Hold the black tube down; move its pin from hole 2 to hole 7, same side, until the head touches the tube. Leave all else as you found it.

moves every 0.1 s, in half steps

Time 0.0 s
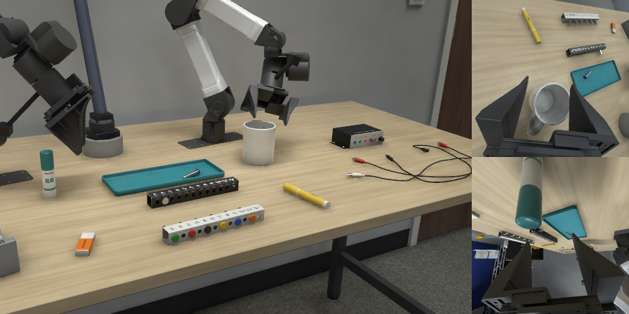C519 R430586495567574503483512598075 L526585546493574433401486494075

hold
R508488494506506503500 L497490492501506499500
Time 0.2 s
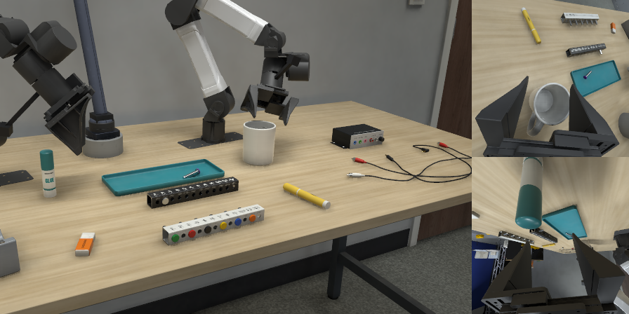C519 R430586495567574503483512598075 L526585545493574433401486494075

R521470487513514507491 L491476478501514499496
R543456477526528513500 L486466454503528494500
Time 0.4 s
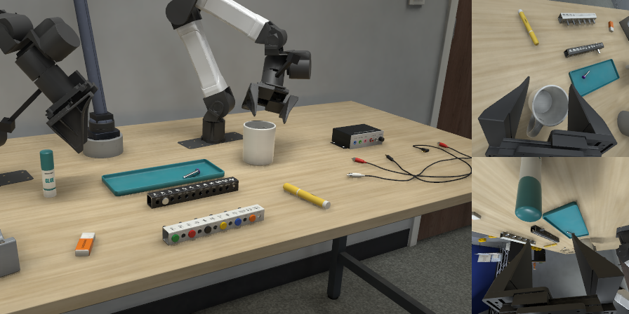C519 R432583494565576503487507599066 L525582543491574434401486499071

R561454467536540517485 L479464428504542490495
R574464460544548520500 L473472409505554489500
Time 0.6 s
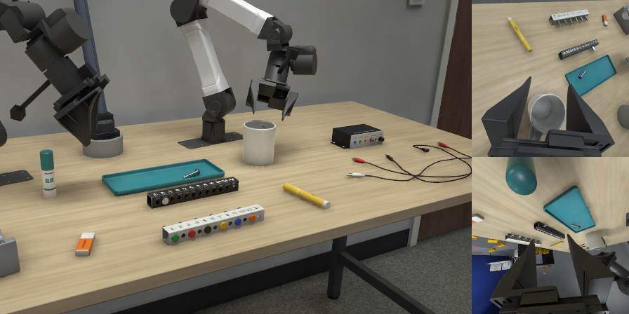C519 R438579491562579504499496600058 L524579536484575436401490512066

R578474458547550523491 L469482399507560487496
R578486458549552524500 L464494401507564487500
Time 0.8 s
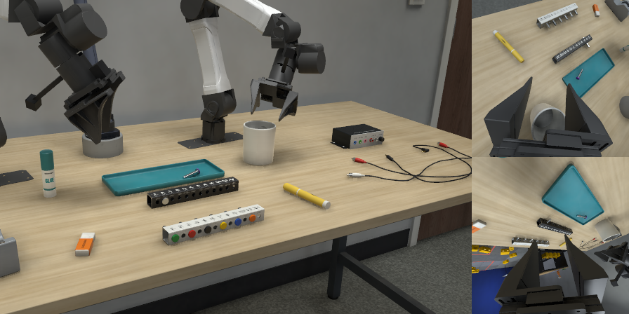C519 R445577487557582507515482597049 L521578527476577441405493529062

R579496459549552524491 L462504404507564487495
R579508459549552524500 L456516409508564488500
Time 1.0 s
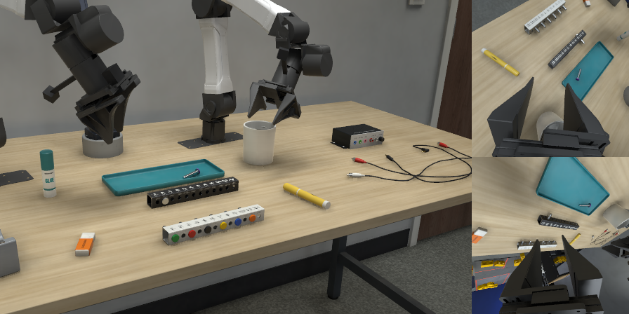C519 R452577484553584510531470590040 L518578519469579447412496546057

R581520461550552525492 L452526414510564487496
R582540459549552524500 L450544425508562488500
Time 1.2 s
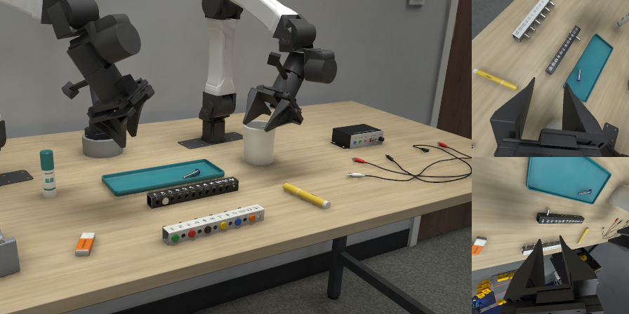C519 R459578481549586515546460579032 L514581511463582456422498562053

R581564458547552523500 L447562437507558487500
R568586463543546521500 L448580456507550490500
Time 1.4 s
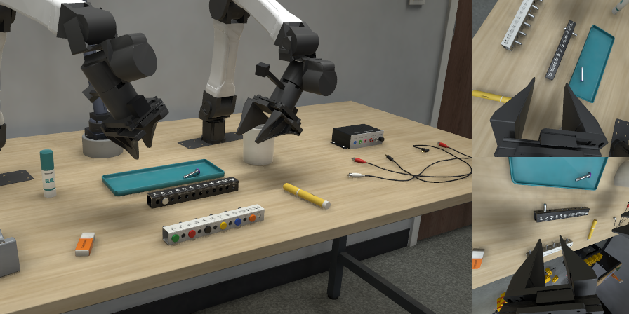C519 R466584477546587520560453565032 L510586506459584463433500574053

R551600472536538520500 L452588472507540493500
R535592481527528515500 L463582484507528496500
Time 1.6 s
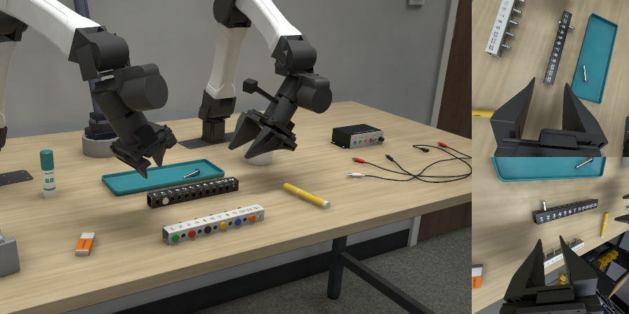C519 R470593475543587524569451553032 L506594504457585470442499582053

R526570486519520509500 L476564491503520497500
R517542491511512505500 L483542498
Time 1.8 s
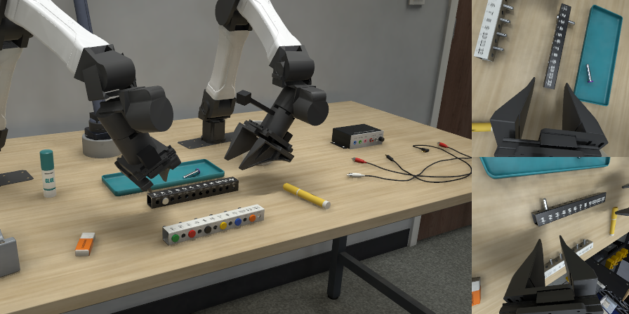C519 R472598474542587526573450547032 L504598503456585472446500584053

L490524502501506499500
R504510498
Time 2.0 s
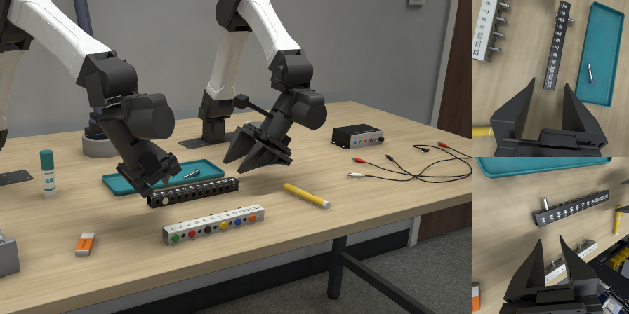C519 R472600474542587527574451545032 L503600503456586473447500585053

hold
R504502496501502499489 L499510504503502500495
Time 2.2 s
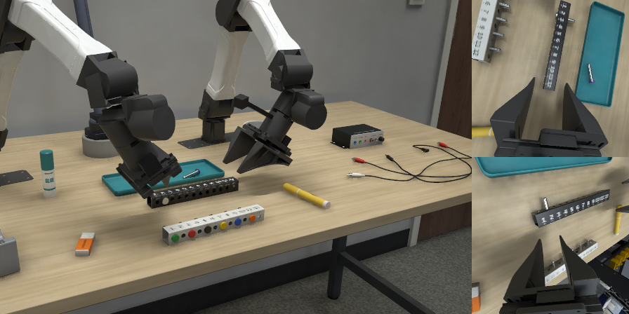C519 R472600474542587527574451545028 L503600503456586473447500585053

R506502500500500497500 L494522500504502496500
R512504508496500496500 L486538498502504489493
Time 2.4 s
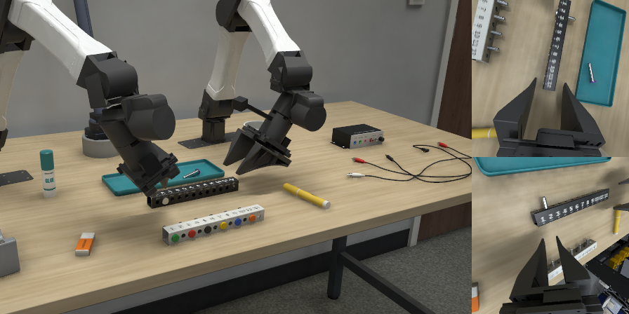C519 R473600474542587526574450546021 L503601503457586474448500585042

R512508511496500496500 L483550495501504487500
R510514515496500496500 L484554496501502490495
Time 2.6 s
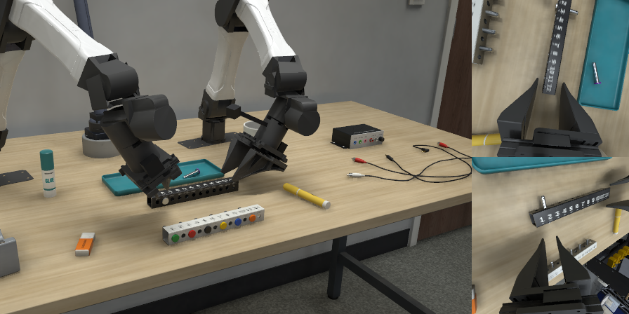C519 R474601475543587525573450546021 L501606502460588474449502586037

R510514515496500496500 L491546497501502493500
R510514512 L496536499501500496495
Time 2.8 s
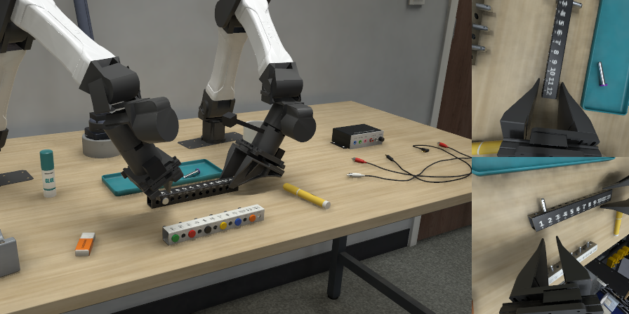C519 R475603476544587524573450547021 L501609502461589475449503586037

R509516511 L497524500501500499500
R506518508 L497514503501500501468
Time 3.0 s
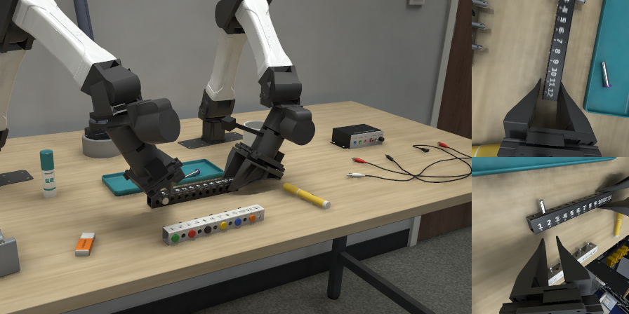C519 R475604477544586524573450547021 L501611502462589474449503586032

R503522508500500500500
R503520508 L497508503
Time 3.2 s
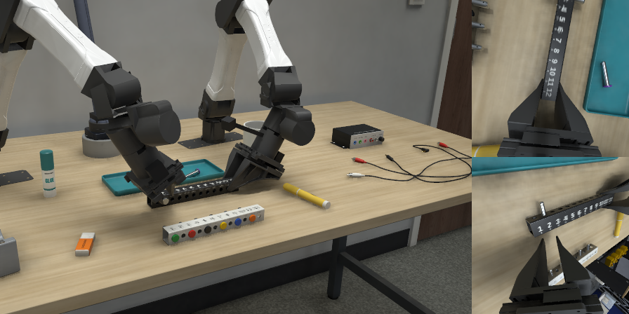C519 R476605478545586524572449547021 L501611502462589474449503586025

R503520508 L499514507504500498500
R502518510 L502522513508500497500
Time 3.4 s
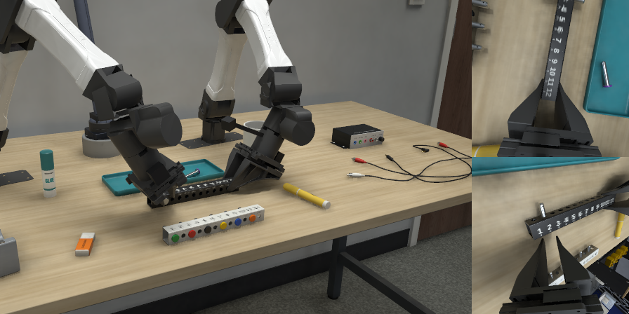C519 R476606478545586524572449547021 L501611502462589474449503586025

R500516508 L506534522514498494500
L508546529518500490500
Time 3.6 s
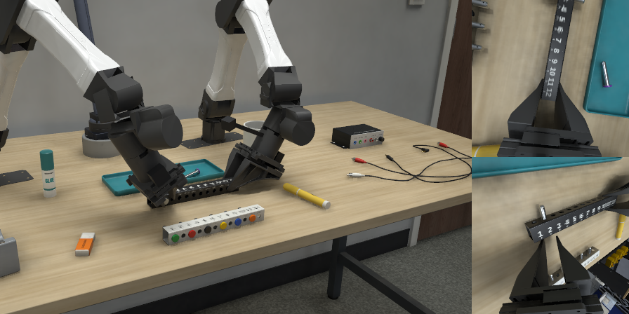C519 R476607479545586524572449547021 L501611502462589475450503586025

L509552534521498489500
L509552534521498489500
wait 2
R499510504502502504500
R496514507
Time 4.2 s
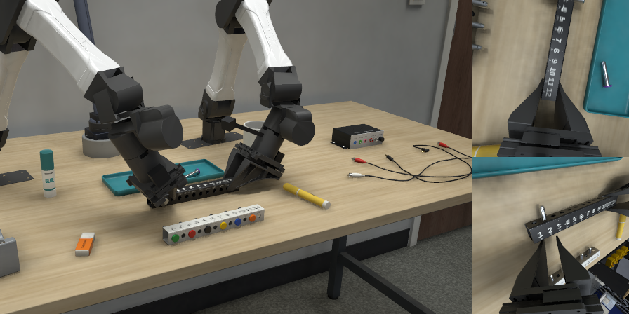C519 R476608479545586524573449547021 L501611502462589475450503586025

R495514509502502504500
R495514509
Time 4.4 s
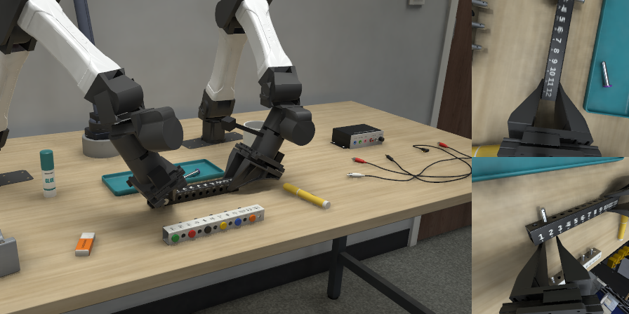C519 R476608480544586524573450546021 L501611502462589475450503586025

hold
hold
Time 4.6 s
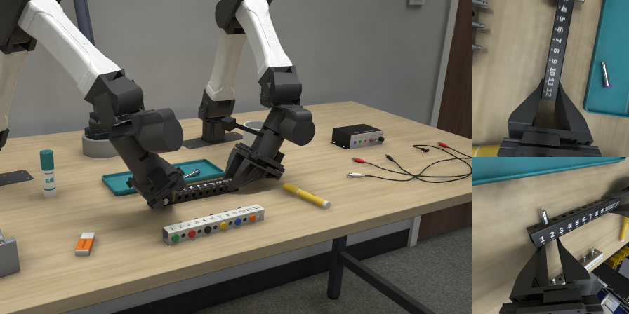C519 R476609480544587524573450546021 L501611502462589475450503586025

hold
R500498503
R503492503499500499497
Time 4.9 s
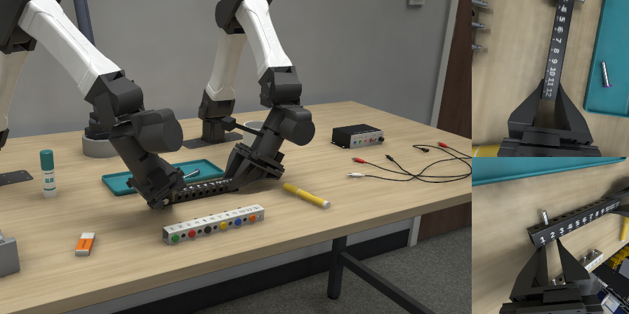C519 R476609480544587524574450546021 L501611502462589475450503586025

hold
R503492500500500497497
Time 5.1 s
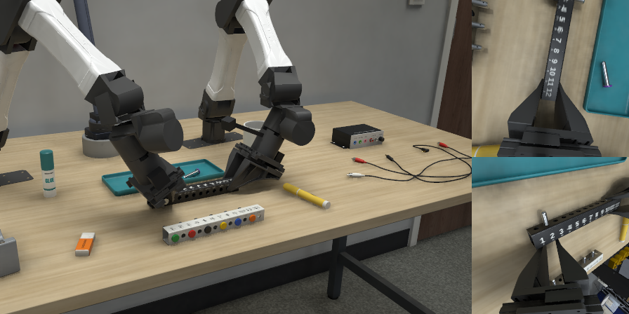C519 R476609480544587524573450546018 L501611502462589475450503586025

hold
R503492503500500497497
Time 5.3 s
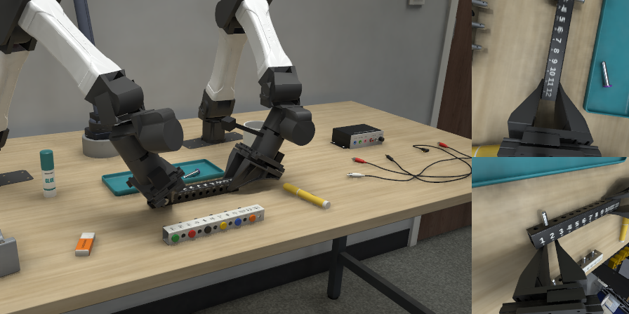C519 R476609480544587524574450546015 L501611502462589475450503586025

hold
hold
hold
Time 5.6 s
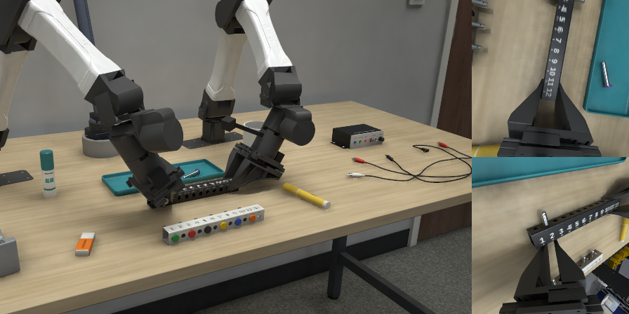C519 R476609480544587524573450546013 L501611502462589475450503586025

R504496496501500499497
R507498490501500499496
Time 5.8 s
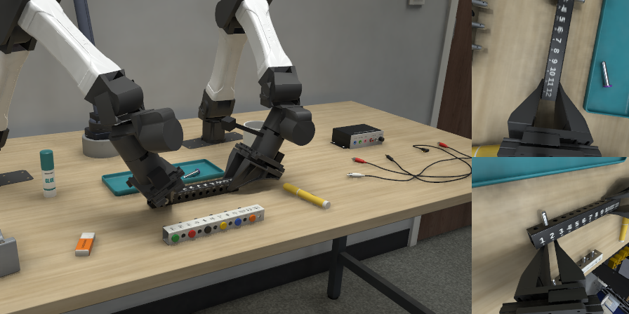C519 R476609480544587524574450546013 L501611502462589475450503586025

R510498490501500499508
R512496484
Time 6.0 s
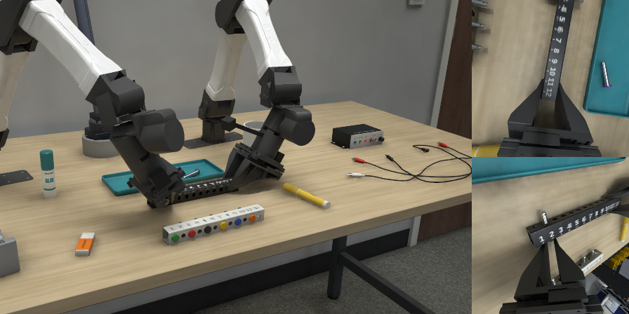C519 R476609479544587524574450546013 L501611502462589475450503586025

R515496481
R519494477
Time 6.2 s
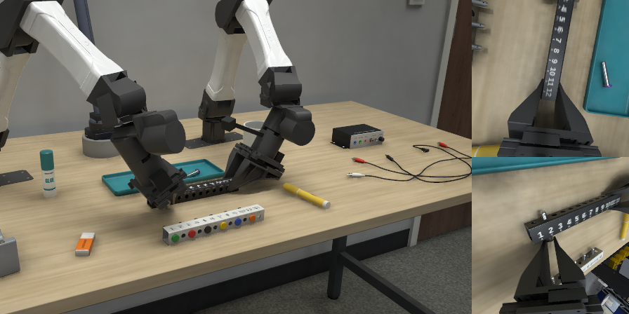C519 R477609477544587524574450545013 L501611502462589475450503586025

R520494473
R522494471
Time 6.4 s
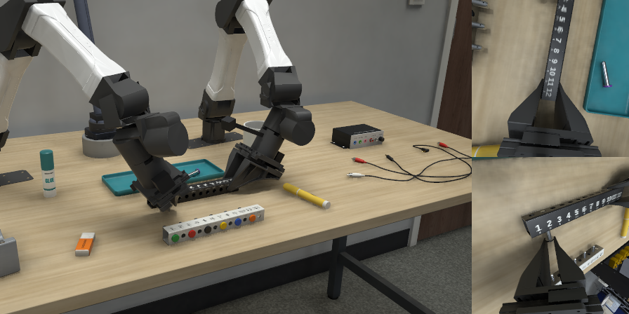C519 R478609476544587524574450546013 L501611502462589475450503586025

R523494470501500499500
R523494470
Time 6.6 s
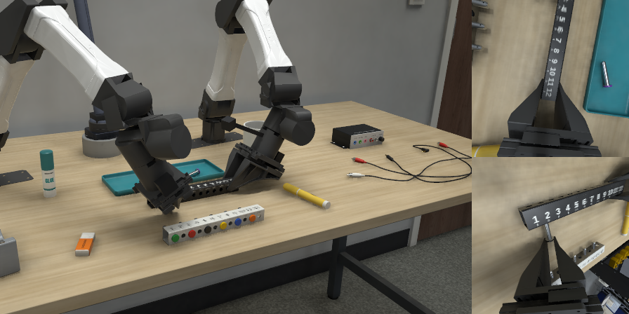C519 R480609473543587524574451546013 L501611502462589475450503586025

R520494473
R518494478
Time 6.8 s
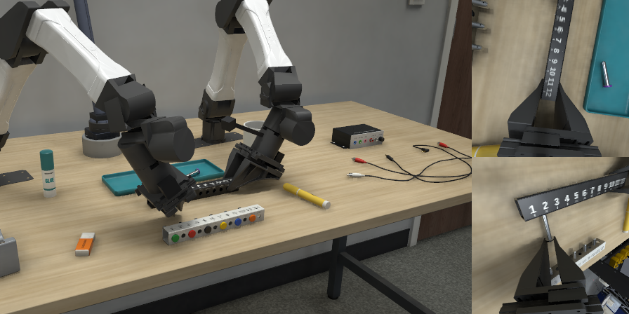C519 R481609470543587524574451546013 L501611502462589475450503586025

R514494485
hold
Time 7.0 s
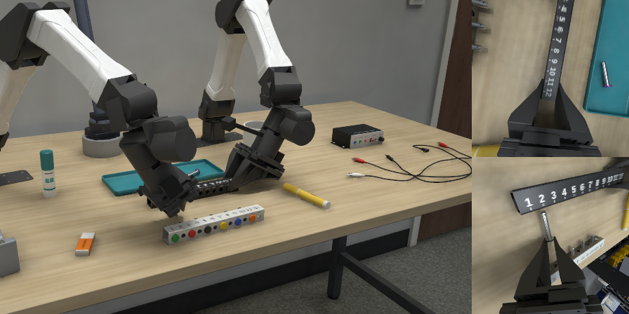C519 R483608469544587524574450546013 L501611502462589475450503586025

hold
hold
R509504508
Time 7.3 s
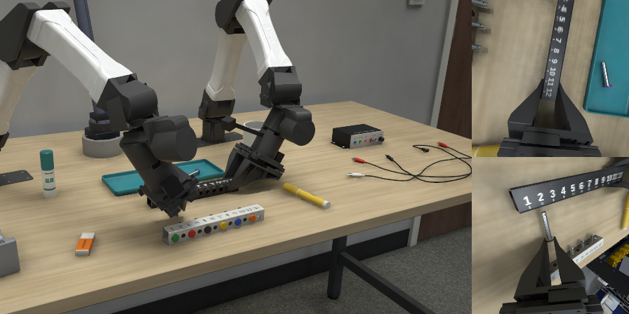C519 R483608469544587524574450546013 L501611502462589475450503586025

R522504518501498501500
R539502529
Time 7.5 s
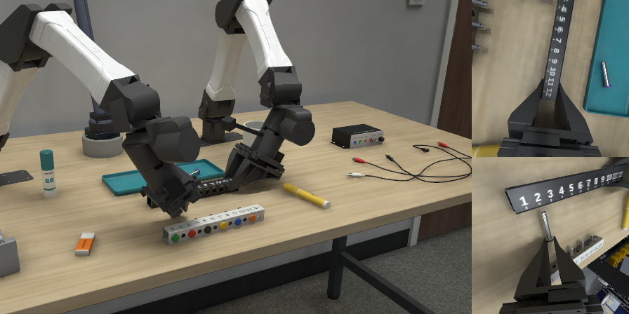C519 R485609471544587524574450546013 L501611502462589475450503586025

R558496541
R568492547
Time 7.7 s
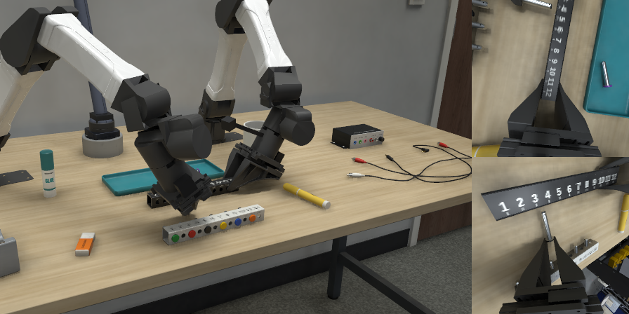C519 R488609473544587524574450546013 L501611502462589475450503586025

R569490546
R556492537
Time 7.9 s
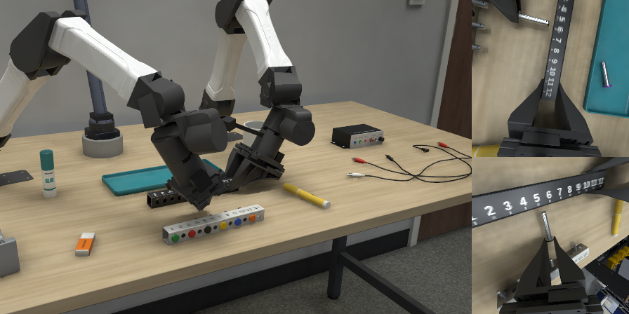C519 R496607478544587524573450546013 L501611502462589475450503586025

R540496527
R520506519
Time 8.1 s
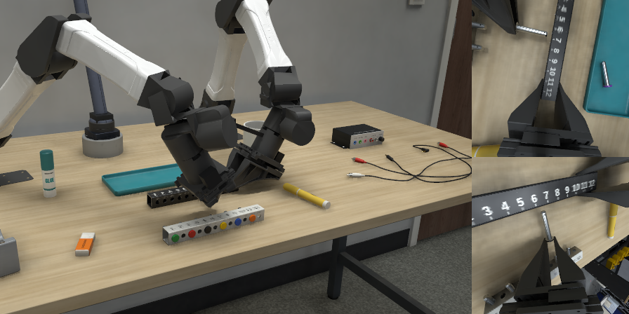C519 R499607480544586524573450546013 L501611502462589475450503586025

R509514514
R503508508
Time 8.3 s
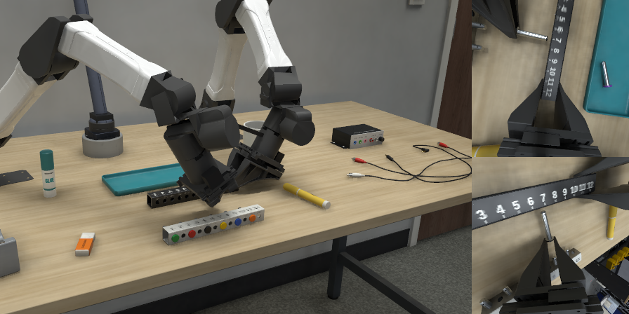C519 R499607481544586524573450546013 L501611502462589475450503586025

R502504504500500500500
R499504504500502500500
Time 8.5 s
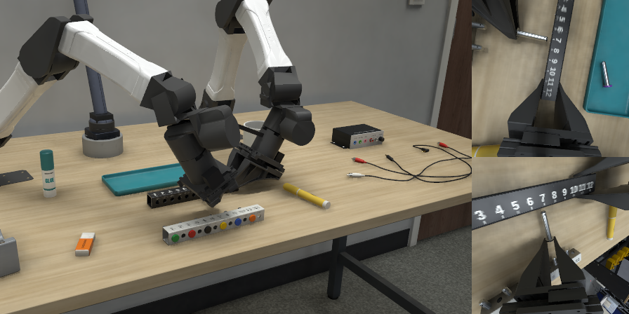C519 R500607481544586524573450546013 L501611502462589475450503586025

hold
R497504506500500500500
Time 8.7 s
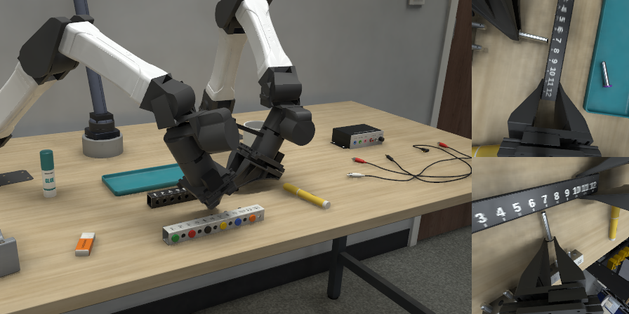C519 R499609481544587524574450545013 L501611502462589475450503586025

hold
hold
hold
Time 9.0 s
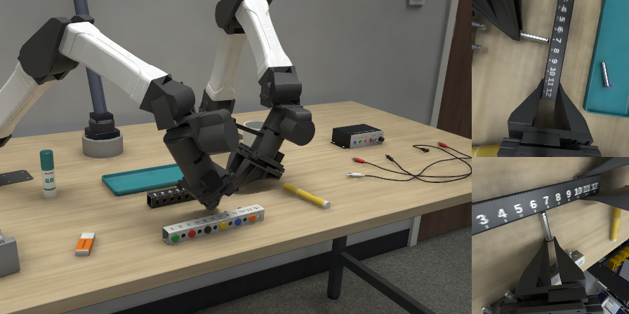C519 R499609481543587524574450546013 L501611502462589475450503586025

R506488505500500494500
R506486508
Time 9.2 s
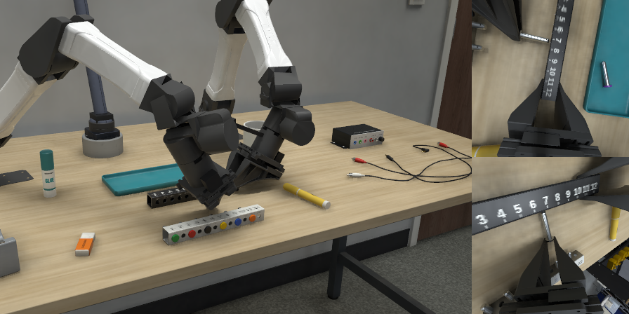C519 R499609481544586524573450546013 L501611502462589475450503586025

hold
R503492506
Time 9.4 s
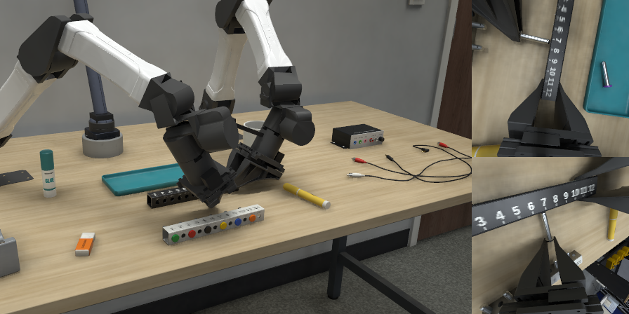C519 R499608482545586524573449546013 L501611502462589475450503586025

R502494504
R500494506
R497494509
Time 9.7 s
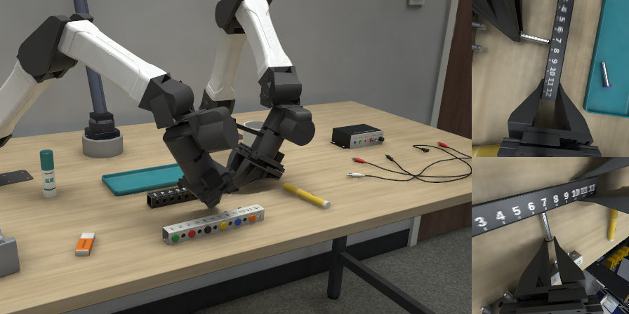C519 R499608482545586524573449546013 L501611502462589475450503586025

R498494511
hold
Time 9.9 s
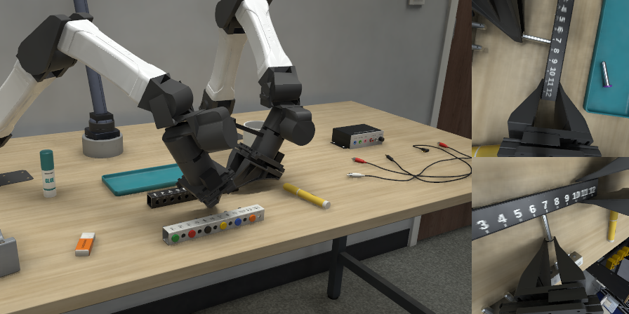C519 R499608482545586524573449546013 L501611502462589475450503586025

hold
hold
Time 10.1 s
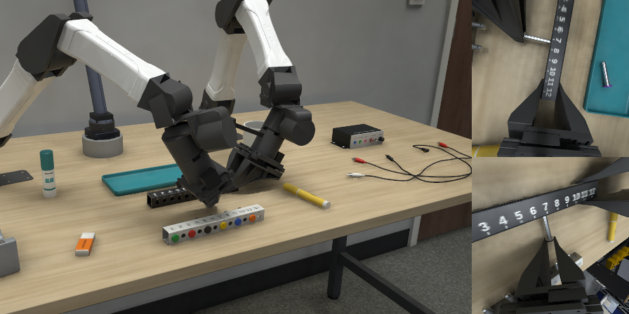C519 R499608483545586524573449546013 L501611502462589475450503586025

R499492510
R496492516
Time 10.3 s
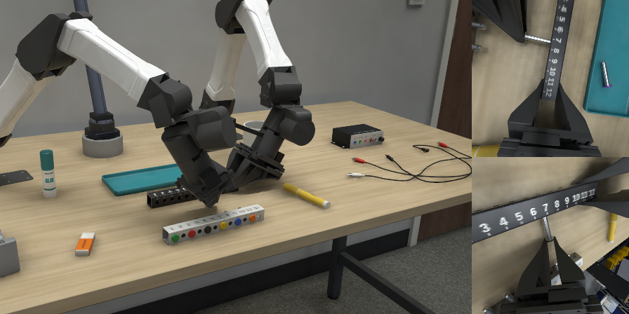C519 R498608483545586524573449546013 L501611502462589475450503586025

R492494520
R489494523501500499500
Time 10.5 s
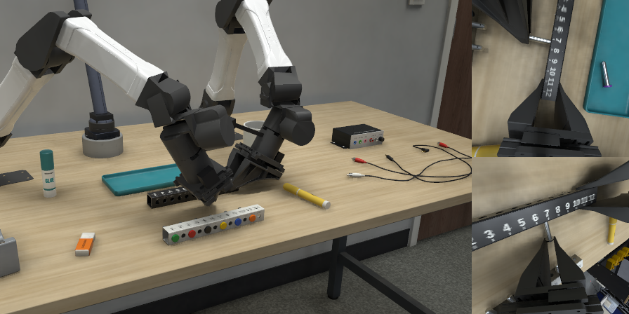C519 R497608485545586524573449546013 L501611502462589475450503586025

R489494523
R488496524503498500500
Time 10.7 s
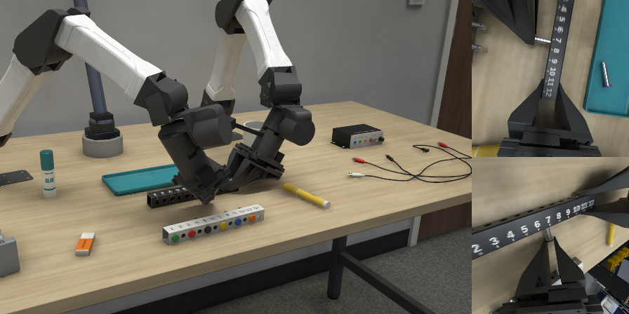C519 R496608486545586525573449545013 L501611502462589475450503586025

R488496527
R485496530
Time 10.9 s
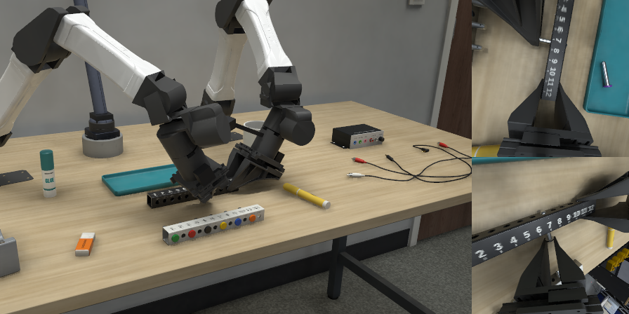C519 R495608489544586525573449546013 L501611502462589475450503586025

R483498533501498501500
R483498533503498503500
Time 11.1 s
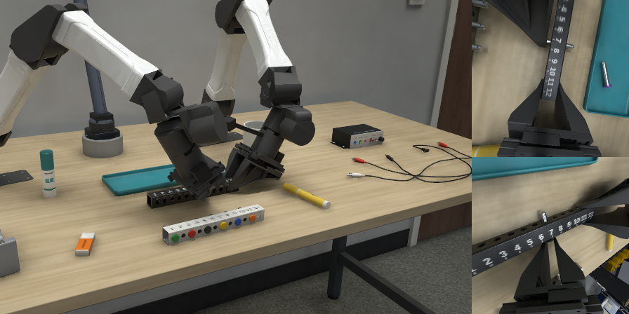C519 R494608491544586525573449546013 L501611502462589475450503586025

R485498527
R487500526506498503500
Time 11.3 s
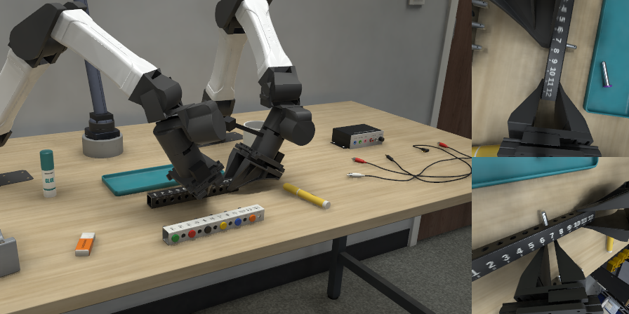C519 R493608492544586525573449545013 L501611502462589475450503586025

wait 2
R495500517504498501500
R499502513504498501510 L509550534
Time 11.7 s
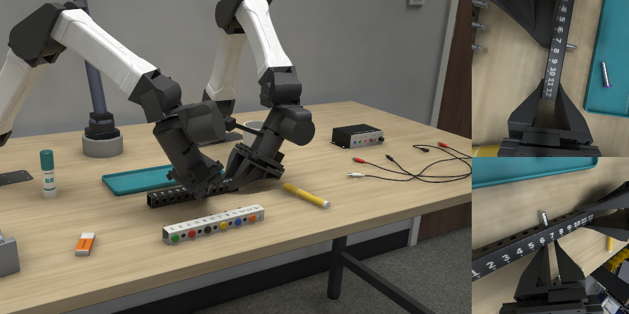C519 R493608492544586525573449545013 L501611502462589475450503586025

hold
hold
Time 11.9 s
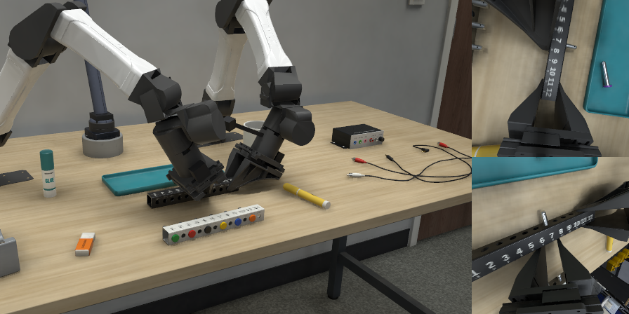C519 R493608492544586525573449545023 L501611502462589475450503586025

hold
R500500511503498500500
R503490503501500499500 L506540525517498491500
R505480491498500496500 L503530517511498494500
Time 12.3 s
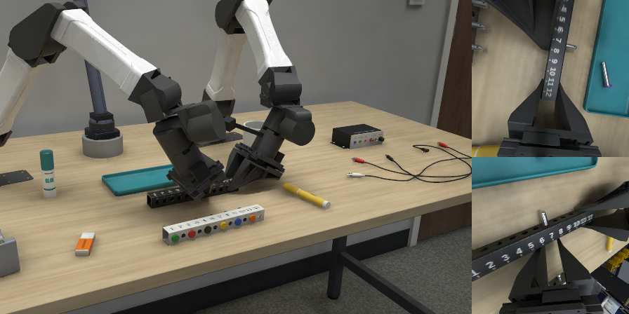C519 R493608491545586525573449545023 L501611502462589475450503586025

R501470487 L502518510507498498500
R494458483 L499510504503500500512
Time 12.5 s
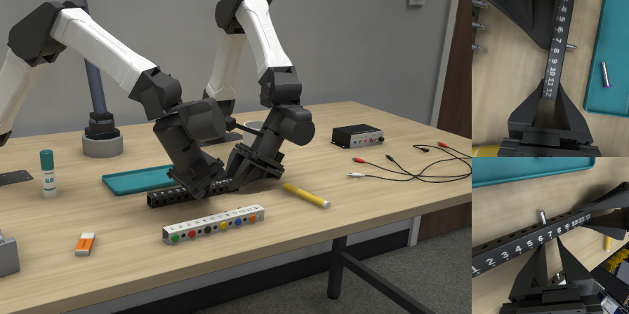C519 R493606490545586525573449545023 L501611502462589474450504586025

R482440475 L497508503503500500500
R472424471500502497507 L499510504503500500522
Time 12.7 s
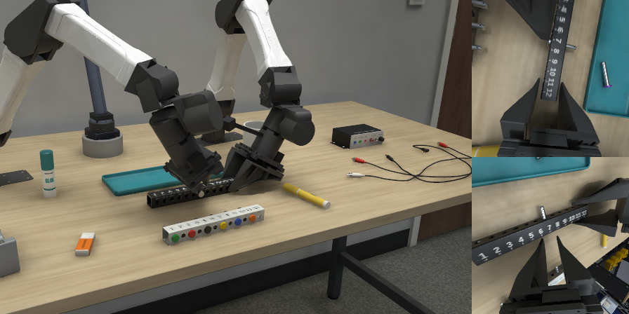C519 R491602488545586525573449545023 L500611502462589474450504586046

R465414473
R461412477500500497515 L499506501
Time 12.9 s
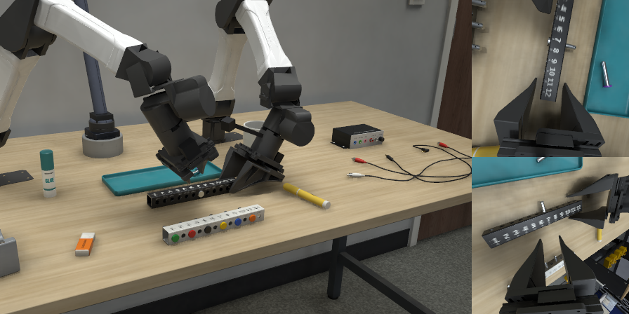C519 R488594486546586524573448545039 L500611502462589474450503586047

R465424481 L501490499499500499500
R473440482 L505472494
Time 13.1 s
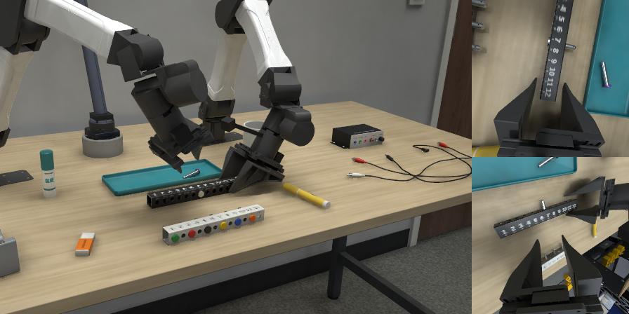C519 R485588484546585525573448545040 L501610502462589474449503586047

R484462488 L504444498497500497500
R493478493 L504418504
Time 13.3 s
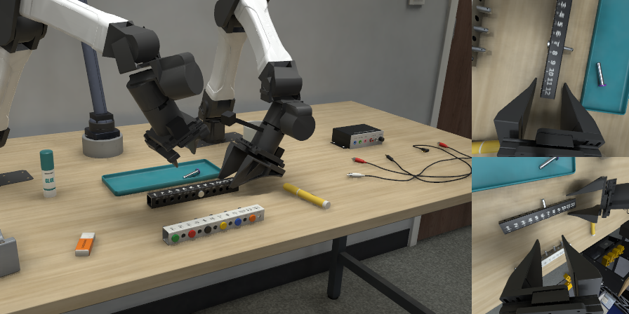C519 R484586483545586525573448545040 L501606502462589474449503586047

L503398517
L499392527497500500500
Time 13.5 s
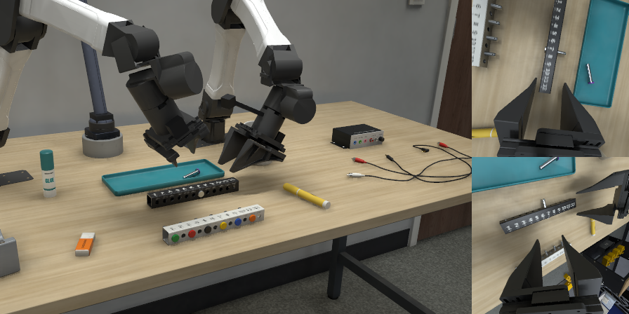C519 R484586483545586525573449545040 L501597504462589473450504586047

L498404531
L498424528
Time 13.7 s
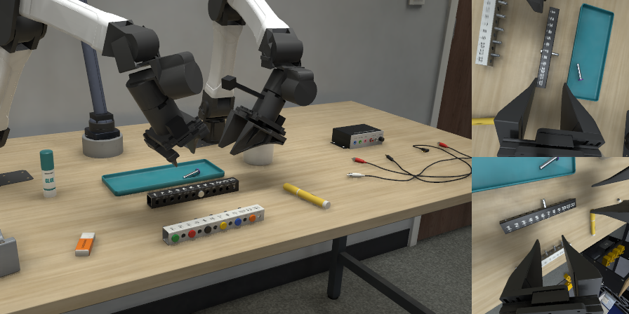C519 R484586483545586525573449545040 L501591506462589473449504586047

L499452518
L500472508
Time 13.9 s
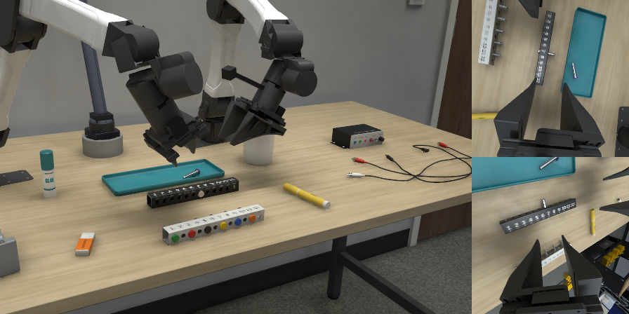C519 R484586483545586525573449545040 L501586508462589474449504586047

hold
hold
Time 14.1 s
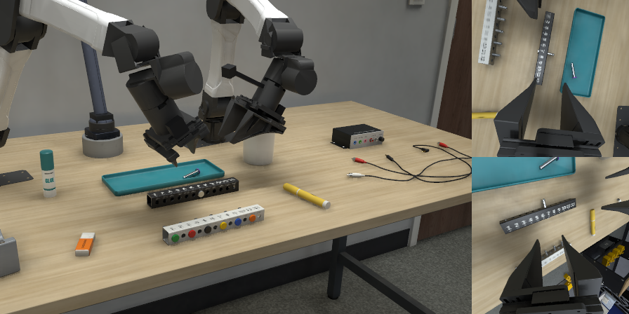C519 R484586483545586525573449545040 L501585508462589474449504586047

hold
hold
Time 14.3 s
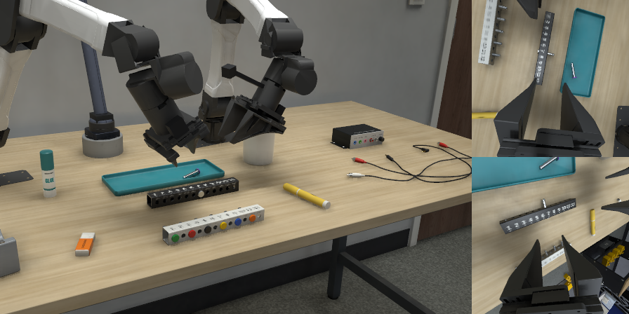C519 R484586483545586525573449545040 L501585508462589474449504586047

L501492499
hold
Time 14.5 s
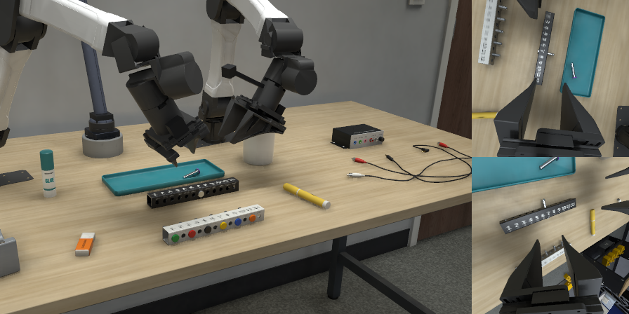C519 R484586483545586525573449545040 L500585508462589474449504586047

hold
hold
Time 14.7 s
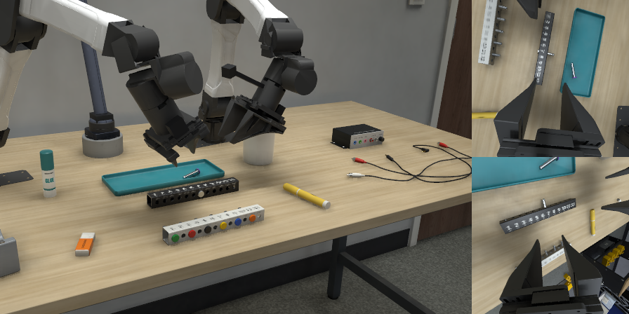C519 R484586483545586525573449545040 L501585508462589474449504586047

hold
hold
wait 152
done
